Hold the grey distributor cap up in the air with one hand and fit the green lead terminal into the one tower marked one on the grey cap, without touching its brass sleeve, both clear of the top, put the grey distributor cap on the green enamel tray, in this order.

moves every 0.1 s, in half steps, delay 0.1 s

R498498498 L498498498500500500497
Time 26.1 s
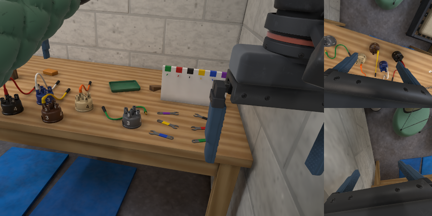C528 R529543301501600500400501509110e444494391 L392553427500600500400500509110e270514400

R498504502498504500500 L502502504
R496514510494512500500 L508508514500500500491
R495528522490522502500 L519516527500498500500
R493540532486532504500 L529526537500496500492
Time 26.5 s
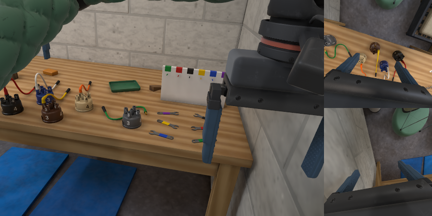C528 R528547304500600496402501518110e442502393 L394555430500600500400500509101e273515401

R491550538482540505500 L539532541
R487556542480546507500 L547532546502498500492
R481560543480548509500 L555532546502496500500
R479556543482548509500 L557532542500496498493e569520518
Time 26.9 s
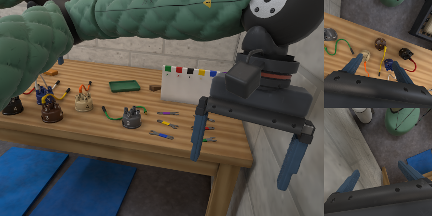C528 R526559313492598483412500548110e435524397 L404562440499600500400499506085e284519405

R476556547484548511500 L559532538500496498500
R474554549484548513500e456546501 L561528536502496500492
R472552553485546516500e454492499 L565528532502496500500
R468546559487546516500e456454497 L565526528502496498493
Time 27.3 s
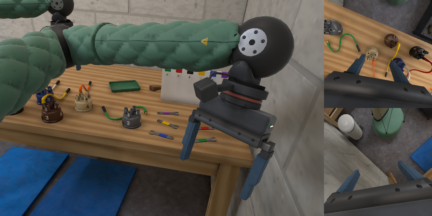C528 R522570323477595477431501572110e430535398 L416569447499600499400499504070e295521407

R464546565487548518500e464434495 L569530526
R464542573489546518500e476416491 L569528526502498500492
R463538579491546518500e488402488 L569526522502496500500
R461536587493546520500e501396484 L571524518502496500492
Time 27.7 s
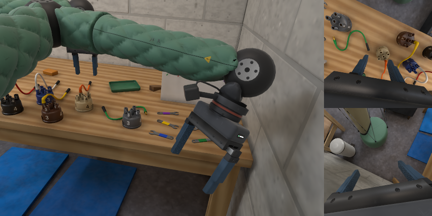C528 R514580337458588480459501591110e424521396 L431576454499600499400499502055e310524409

R459532595495544520500e515392478 L572524516502496498500
R461528601497540520500e525392475 L572524514502496498493
R460524609499540518500e541382465 L572526512
R460522615501538518500e555384460 L574528510500496500500
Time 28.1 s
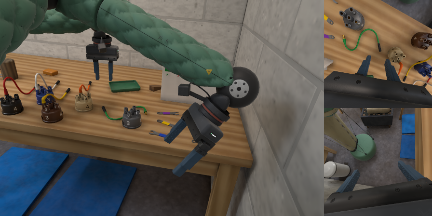C528 R506588358440580492489501599110e426497392 L446582457500600500400500499040e327527408

R462518619503536518500e543430473 L574528510500496500500
R464514621503534516500e522484493 L574528506502496500500
R466514625503532516500e510510504 L574530504502496498500
R468510623505530516500e506516508 L570530504502496498500
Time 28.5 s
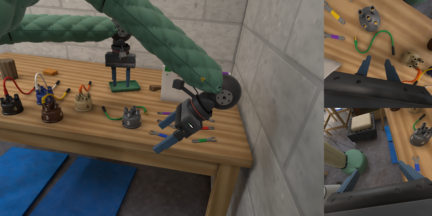C528 R499592383430571509514501599110e433481386 L462588460499600500400499496040e346531405

R470508625506528514500e510518508 L570534500502494498500
R472506625508528514500e512516506 L570538496502494500500
R476504613508524512500e514516506 L560538494502496500500
R479504601506520510500e514520508 L550540490502496500500
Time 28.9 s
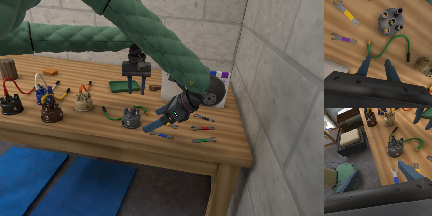C528 R492595413426562527534501594110e434481386 L479598460499600500400499492040e368537398

R483500582506516508500 L532532493502496498500
R488500560506512506500 L520526493500496498500
R495498534504508502500 L508516492
hold
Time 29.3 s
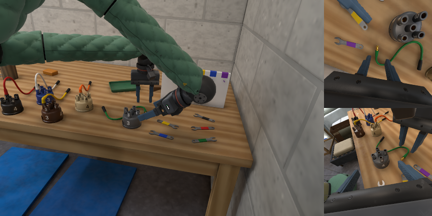C528 R489596427425557534542500591110e434482387 L485605459500600499401500489040e375541395

R500496500 L498496496
hold
hold
hold
hold
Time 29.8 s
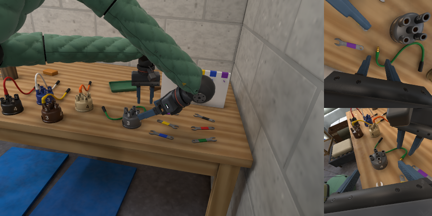C528 R489596427426557535543500590110e434482387 L485604459500600500401500489040e375541395

R498494496
hold
hold
hold
L498498498500498500488
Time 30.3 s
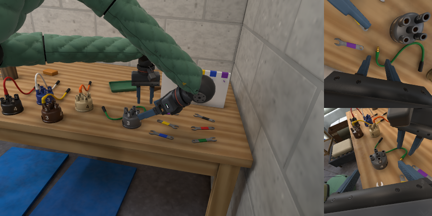C528 R489595427426557535543500590110e434482387 L485604459500600500401500489040e375541395

L500510500500492500500
L500524500500486500500
L498536500502486500500
L498540500502488500500
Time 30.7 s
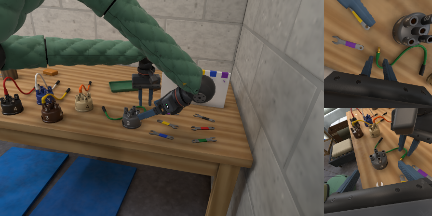C528 R489595427426557535543500590110e434482387 L485608459500600500402500482028e376542394

R496496498 L498532498500492500500
L498516496500498500496
L496506498
L496504498500500500496
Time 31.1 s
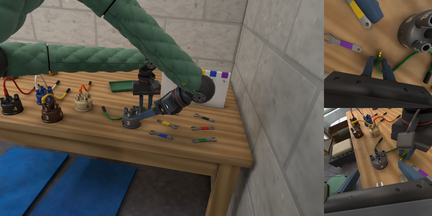C528 R489595427426557535543500590110e434482387 L486615460500600500402500479024e377547393

L496502498
L496502496
hold
L496498496500500500480
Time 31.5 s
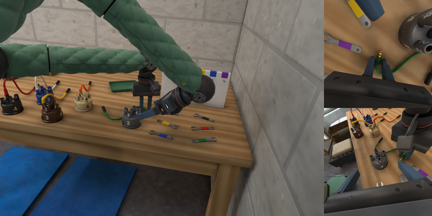C528 R489595427426557535543500591110e434482387 L485616460500600500402500478020e378547393

hold
hold
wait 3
L492478498
L490458502502500500500e514484492
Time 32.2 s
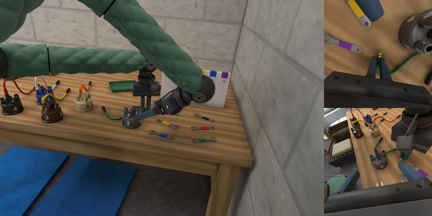C528 R489595427426557535543500590110e434482387 L486616460500600500402500478011e378547393

R498496498 L486442508512506496500e486470510
Re516512507 L482434507522514491500
L478430511532518487500e433468532
L474428511540522485500e419468533
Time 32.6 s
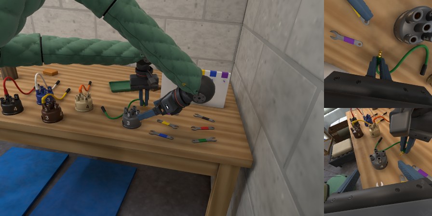C528 R489596427426557535543500591110e434482386 L483606461502600508402504483011e369540397

L472436509542524485500e419470529
L470434509542524485500e415460523
L466434507542524485500
L464436505542526485500
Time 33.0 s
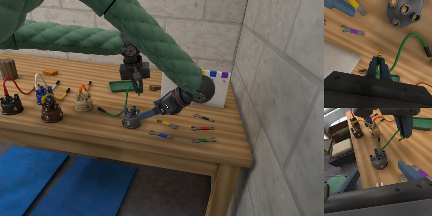C528 R489596427426557535543500591110e435482386 L477591464518590539402518505011e343526405

L464442503540526485500
L462442501542524485500
L462444499542524485500e422488507
L462446499542524485500e424496506
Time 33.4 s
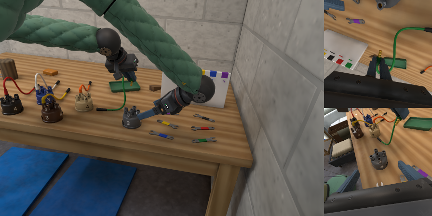C528 R489595427426557535543500591110e435482386 L470580465533575557406522526011e329522407

L464450497542524485500e426506504
L466452495542524485500
L468454493542524485500
L470456491542526485500
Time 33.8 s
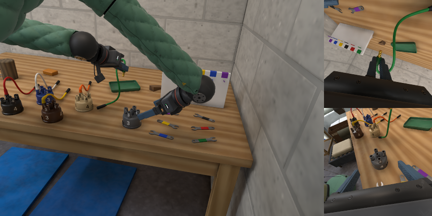C528 R489595427426557535543500591110e435482386 L463570465551550570415520549011e312520408

L472458489545526483500e434566500
L476460489543524483500
L480464489539522485500
L486470490534520489500
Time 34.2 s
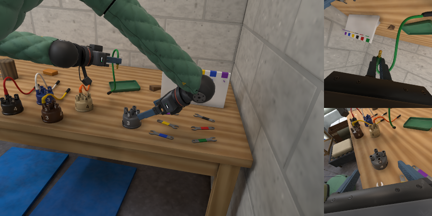C528 R489595427426557535543500590110e435482387 L457561463570519569429509569011e294534408

L490476492528514491500
L494484494520510493500e486556496
Le496534498
hold
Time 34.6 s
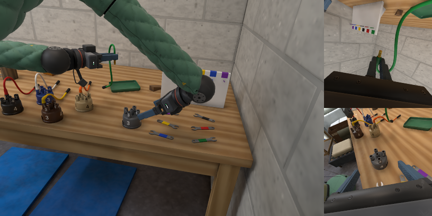C528 R489595427426557535543500590110e435482387 L456557461576504565435500576011e290542407

L498494498500500498500
hold
hold
hold
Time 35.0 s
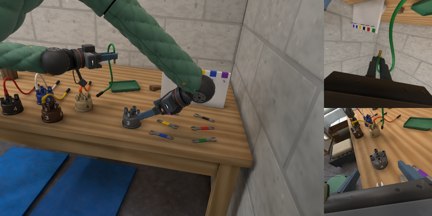C528 R489595427426557535543500591110e435482387 L456557461577502564436500577011e289544407

hold
L498496496
L498494496
hold
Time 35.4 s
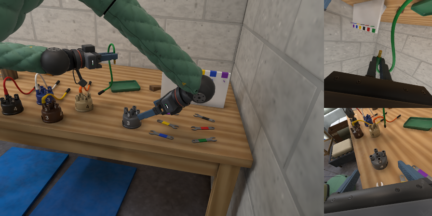C528 R489595427426557535543500590110e435482387 L456557461577502564436500577011e289544407

hold
hold
hold
hold
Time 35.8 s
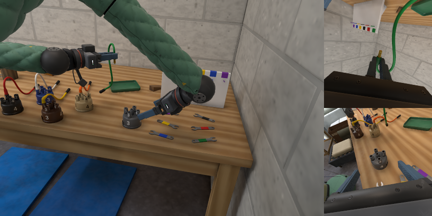C528 R489595427426557535543500590110e435482387 L456557461577502564436500577011e289544407

hold
hold
hold
hold
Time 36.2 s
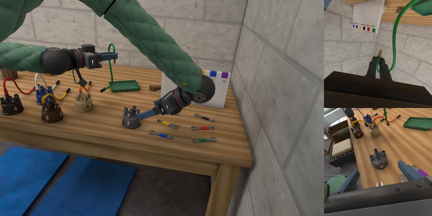C528 R489595427426557535543500590110e435482387 L456557461577502564436500577011e289544407

hold
hold
hold
hold
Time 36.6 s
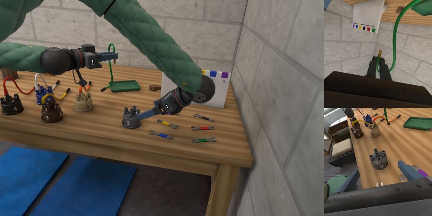C528 R489595427426557535543500590110e435482387 L456557461577502564436500577011e289544407

hold
hold
hold
hold
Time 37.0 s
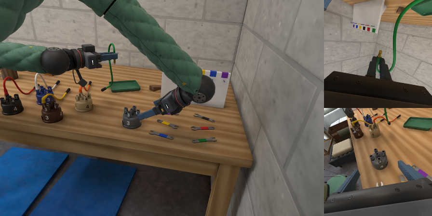C528 R489595427426557535543500590110e435482387 L456557461577502564436500577011e289544407

hold
R494498500
R478508507
R459520517500502500496
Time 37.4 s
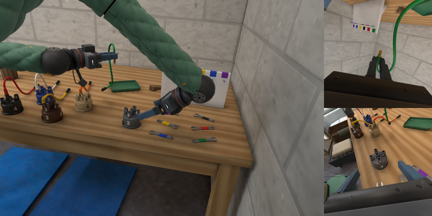C528 R489596427426557535543500590110e435482387 L456557461577502564436500577011e289544407

R445530524
R439538528500500500485
R441544526
R447546522500500500495
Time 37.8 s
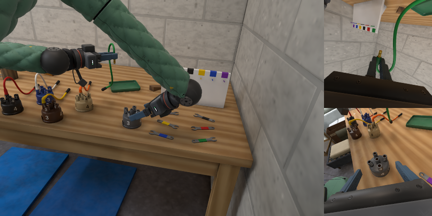C528 R479602432426557535543500590095e428486388 L456557461577502564436500577011e289544407

R465538515
R480526507
R494510502
hold
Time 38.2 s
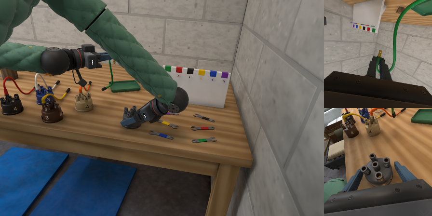C528 R471611436426557535543500590090e424491390 L455557461577502564436500577011e289544407

hold
R498496498500500498460
R498496498500500498460
R498496498500500500460
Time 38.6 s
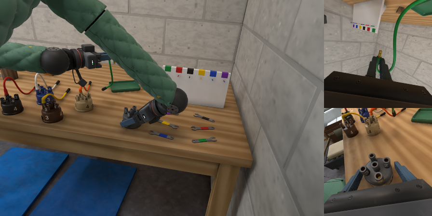C528 R471611436426558535543500590086e424491390 L455556461577502564436500577011e289544407

R500496498500500500460
R500498498502500500490
R500498498502500500490
R498498498500500500490
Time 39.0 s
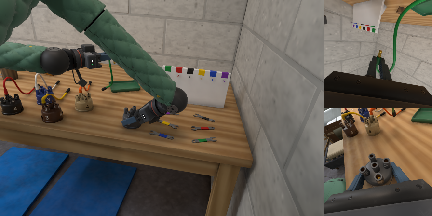C528 R471611436426557535543500590069e424491390 L455556461577502564436500577011e289544407

hold
L498496498
hold
hold
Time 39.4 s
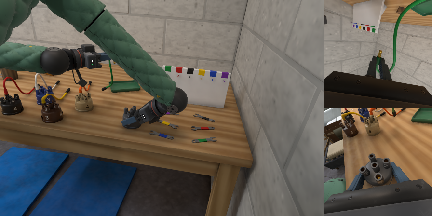C528 R471611436426558535543500590069e424491390 L455557461577502564436500577011e289544407

hold
hold
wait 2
R498480502e508498500
R496462506
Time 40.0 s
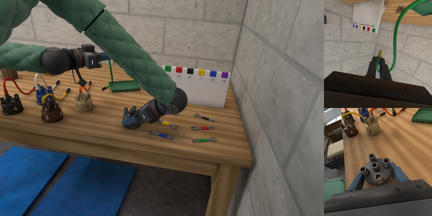C528 R471611436426558535543500590069e424491390 L455556461577502564436500577011e289544407

R489444518500494500500
R481436531500486500500
R474430549500478500500
R468430559502476500500
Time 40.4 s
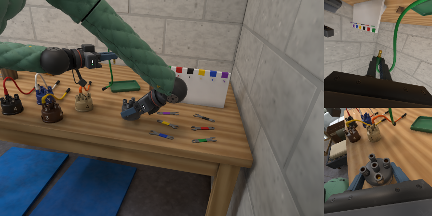C528 R469600441424558530537500593069e420485387 L455556461577502564436500577011e289544407

R466434565502474500500e502504502
R466438567500474500500e508510504
R470444561500474500500e512516508
R472448551502476500500e514520510
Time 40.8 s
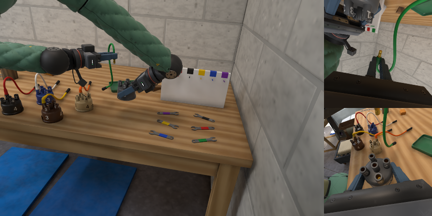C528 R463588453420558517521500598069e419484386 L455556461577502564436500577011e289544407

R481458531502480502500
R489466518500484502500
R496476506500488500500
R498484500502492500500
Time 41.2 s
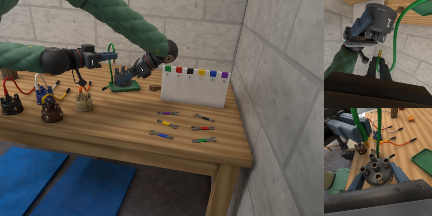C528 R458580462418557504505500600069e420484387 L455556461577502564436500577011e289544407

R498490498
R498494498500498500500
hold
hold
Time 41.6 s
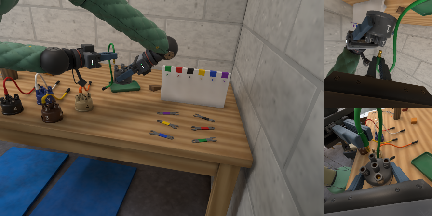C528 R458578462418557501501499600069e420484387 L455556461577502564436500577011e289544407

R500496498
hold
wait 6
L502496498502500500500
L504496498504500500500
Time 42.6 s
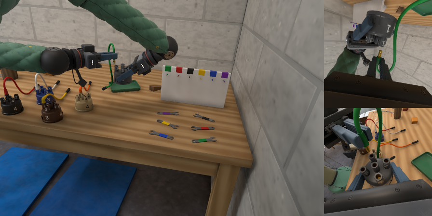C528 R458578462418557501501500600069e420484387 L455556461577502564436500577011e289544407

L506500500
L504504500
L502506500e508516500
L500504500e506512500
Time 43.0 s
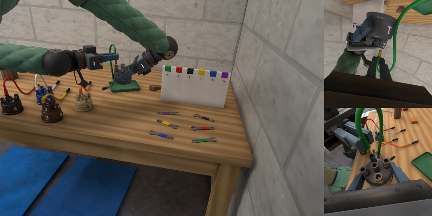C528 R458578462418557501501500600069e420484387 L457558462577501564436499577011e290545407

L500504498e506512500
L498506498
L498506498500496500500
L498506498500492500500
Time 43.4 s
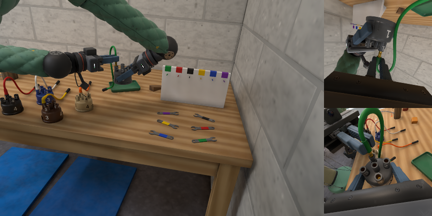C528 R458578462418558501501500600069e419484387 L457559462576501565435499576011e291546407

L498506498500488500500
L498504498502486500500
hold
L500500498500496500500
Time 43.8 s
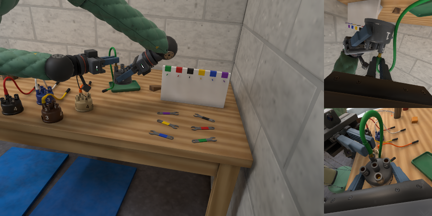C528 R458579462418558501501499600069e419484387 L457560462571500570430498571011e293548407

hold
hold
L498500498
hold
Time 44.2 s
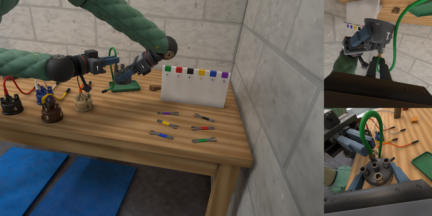C528 R458579462418558501501500600069e419484387 L457560462571500571429499571011e293548407

hold
hold
hold
L500508498
L500518498e510514500
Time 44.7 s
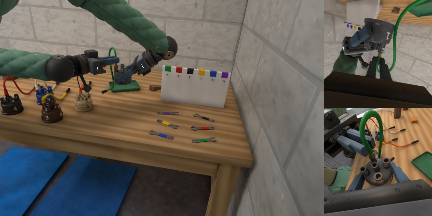C528 R458579462418558501501500600069e419484387 L457560462571500571429499571011e293548407

L504526498e512518500
L506528498498502502500e510526498
L506528496498510502500e500530496
L506524496498520502500e492522496
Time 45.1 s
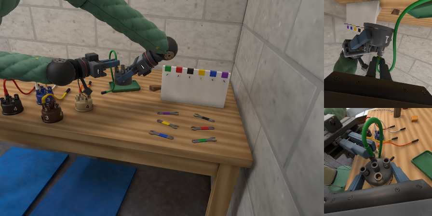C528 R459580462419559501501500600069e419485387 L457564462571500570430499571011e293551407

L506524496498528502500e486520496
L506522496496532504500e488520496
L506520496498532504500e492522496
L506516496498528504500e496524496
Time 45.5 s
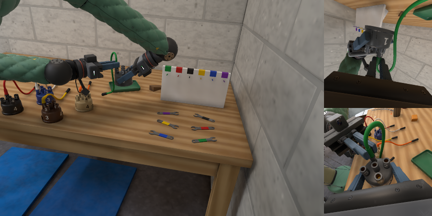C528 R459580462419559502502500600069e419485387 L457565462583499555445499583011e288554405

L506516496498506504500e510512500
L506518496498484504500
L506518498498472504500
R496482498 L506520498496468504500
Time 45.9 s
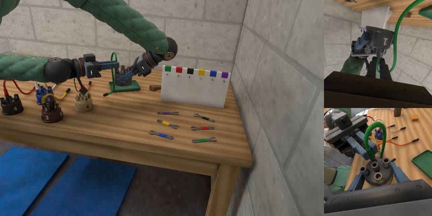C528 R458580462419559501501500600069e419485387 L457565462584499554446498584011e288554405

L506518498496468504500e546498507
L506516498496472504500e546498507
L502504500498484504500e530496505
L500492498
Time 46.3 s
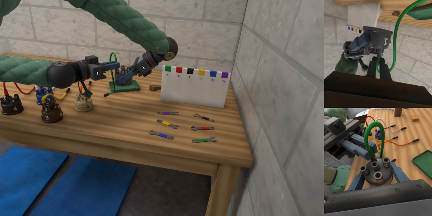C528 R459580462419559501500500600069e420485387 L457565462570499571429499570010e294552407

R492484500 L496484498
L496482498
L498486498498500500500
hold
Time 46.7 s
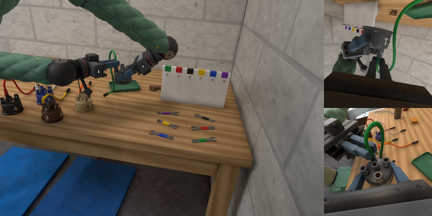C528 R458578462418557501501499600069e420484387 L456563462569501573427498569010e294550407

L500492496
R498502498
hold
L498492496502500498516
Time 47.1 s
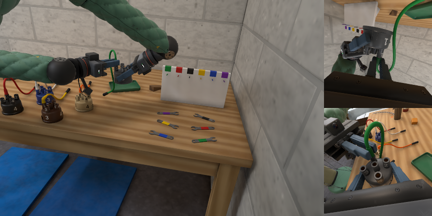C528 R458578462418557501501499600069e420484387 L457563462568502573427499568010e295549407

L498494496e504504500
L498496496500500500520e504504500
L498496496500500500500e506506500
L498500498
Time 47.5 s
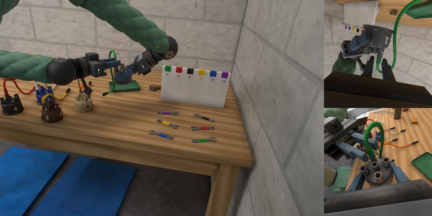C528 R458578462418557501501499600069e420484387 L457563462568501573427498568030e295548407

hold
L496496496
L485494483
L467492469
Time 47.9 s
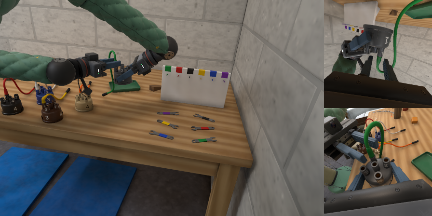C528 R458578462418557501501500600069e420484387 L456563461568501573427498568030e294548407

L444490448e448502490
R498494498 L424486435e428498486
L414484429e417504479
L416486433e421502477
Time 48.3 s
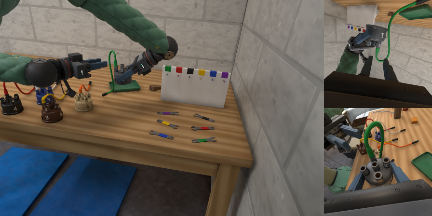C528 R458578462418557501501500600069e420484386 L441561449568501573427499568030e279548404

L434488446
L457494463
L481494481
R502498498
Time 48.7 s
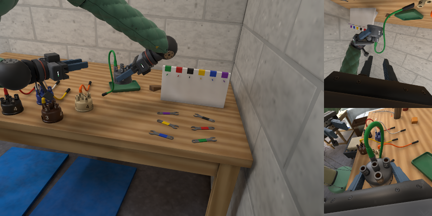C528 R458578462418558501501500600069e420484387 L431560441568501573427499568030e269547401

hold
hold
hold
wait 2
L504496496
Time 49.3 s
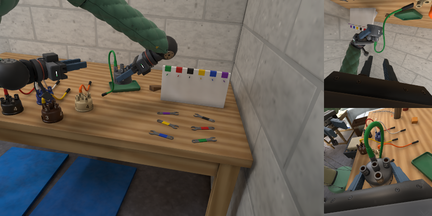C528 R458578462418558501501500600069e420485387 L431560441568501573427499568030e268547401

hold
R500496498
hold
L500498498
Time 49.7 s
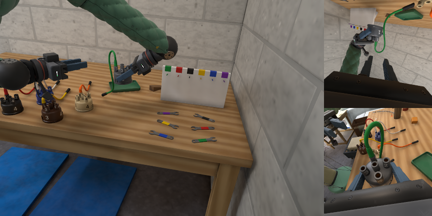C528 R458578462418557501501500600069e420485387 L431560441568501573427499568030e269547401

R500494508500504500500
R495490524500510500500e518512509
R492484548502520502500e520512509
R490478570502530502500e518512509
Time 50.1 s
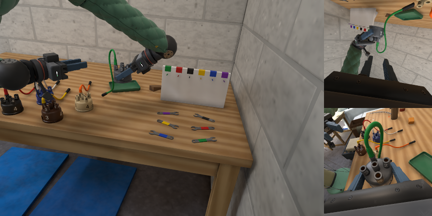C528 R457577466418557505506500600069e420484387 L431560441568501573427499568030e269547401

R487480588502536500500e514518508
R483480601502542500500e510518508
R485486604502546502500e502530512
R487492606502548502500e481552517
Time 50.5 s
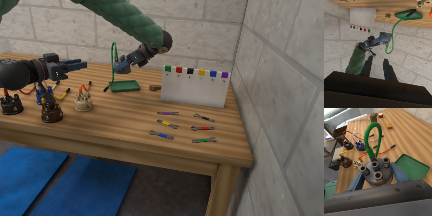C528 R454574488423557530536500593069e420484387 L431560441568501573427499568030e269547401

R489504602502548500500e475562521
R487516598502548500500e481556517
R493526590502548500500e491550516
R495544582502550502500e489556516
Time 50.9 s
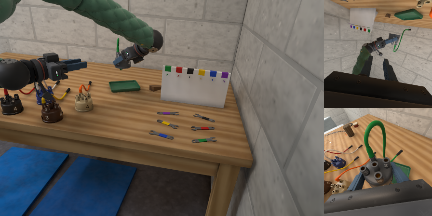C528 R452576507435556551562500579069e415490388 L431560441568501573427499568030e269547401

R498558570502544502500e497564520 L502496498
R500580558502532500500e511582526
R503592544502518500500e525592527
R505596528e521610527
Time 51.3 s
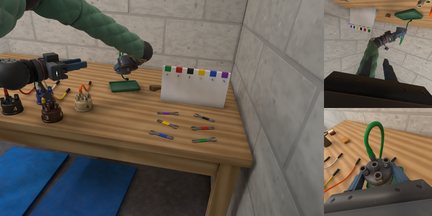C528 R451593522451556567581500559069e413503392 L431560441568501573427499568030e269547401

R506580514e515606523
R502560504
R502540498
R504524496
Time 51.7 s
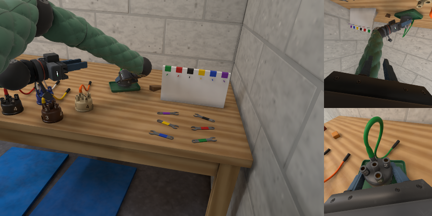C528 R452607525451555568581500559069e414516395 L431560441568501573427499568030e269547401

R502514498
R502510498
hold
hold
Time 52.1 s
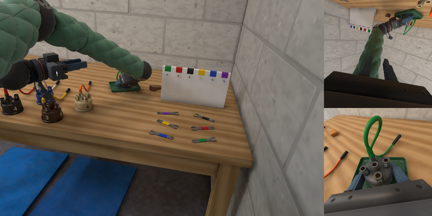C528 R452610525451554568581500559069e415518395 L431560441568501573427499568030e269547401

R500500496498502498500
R500500496498502498513
hold
R502498498498498500514
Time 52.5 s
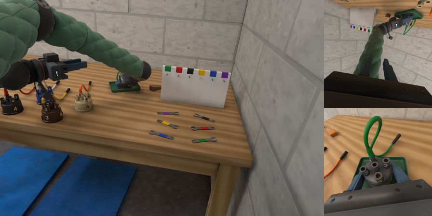C528 R452610525452555568582500558081e414518395 L431560441568501573427499568030e269547401

R502494498500498500500
R504492494
R507482484
R515468474
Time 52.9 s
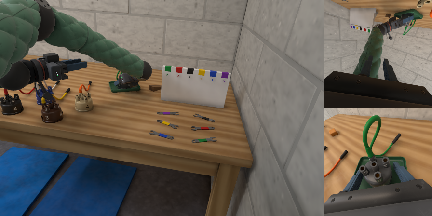C528 R452609524451555568581500558085e414518395 L431560441568501573427499568030e269547401

R525442465
R531418457500500500505e504456492
R529398457e500444488
R523396465500500500507e498452488
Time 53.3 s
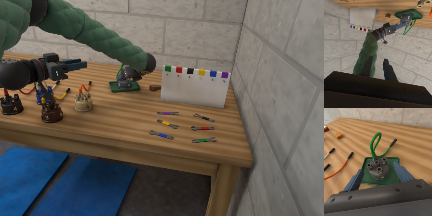C528 R458597517452555568581499558090e412508393 L431560441568501573427499568030e269547401

R517412475e502466492
R511438484
R506464492
hold
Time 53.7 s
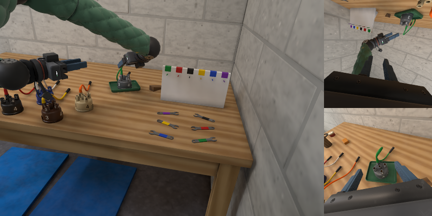C528 R460580513452555568581499558092e409496389 L431560441568501573427499568030e269547401

hold
R502496498
hold
hold
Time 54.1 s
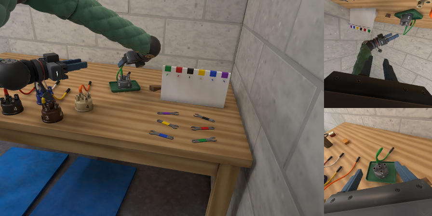C528 R461580513452555568581499558092e409496389 L431560441568501573427499568030e269547401

R502496496
R504496496
hold
hold
R500496498
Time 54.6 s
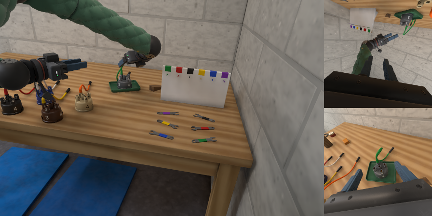C528 R461580513452555568581499558092e409496389 L431560441568501573427499568030e269547401

hold
hold
hold
hold
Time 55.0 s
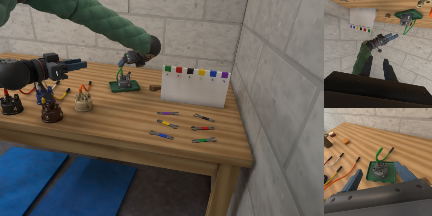C528 R461580513452555568581499558092e409496389 L431560441568501573427499568030e269547401

hold
hold
hold
hold
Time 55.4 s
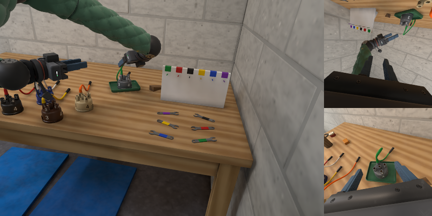C528 R461580513452555568581499558092e409496389 L431560441568501573427499568030e269547401

done
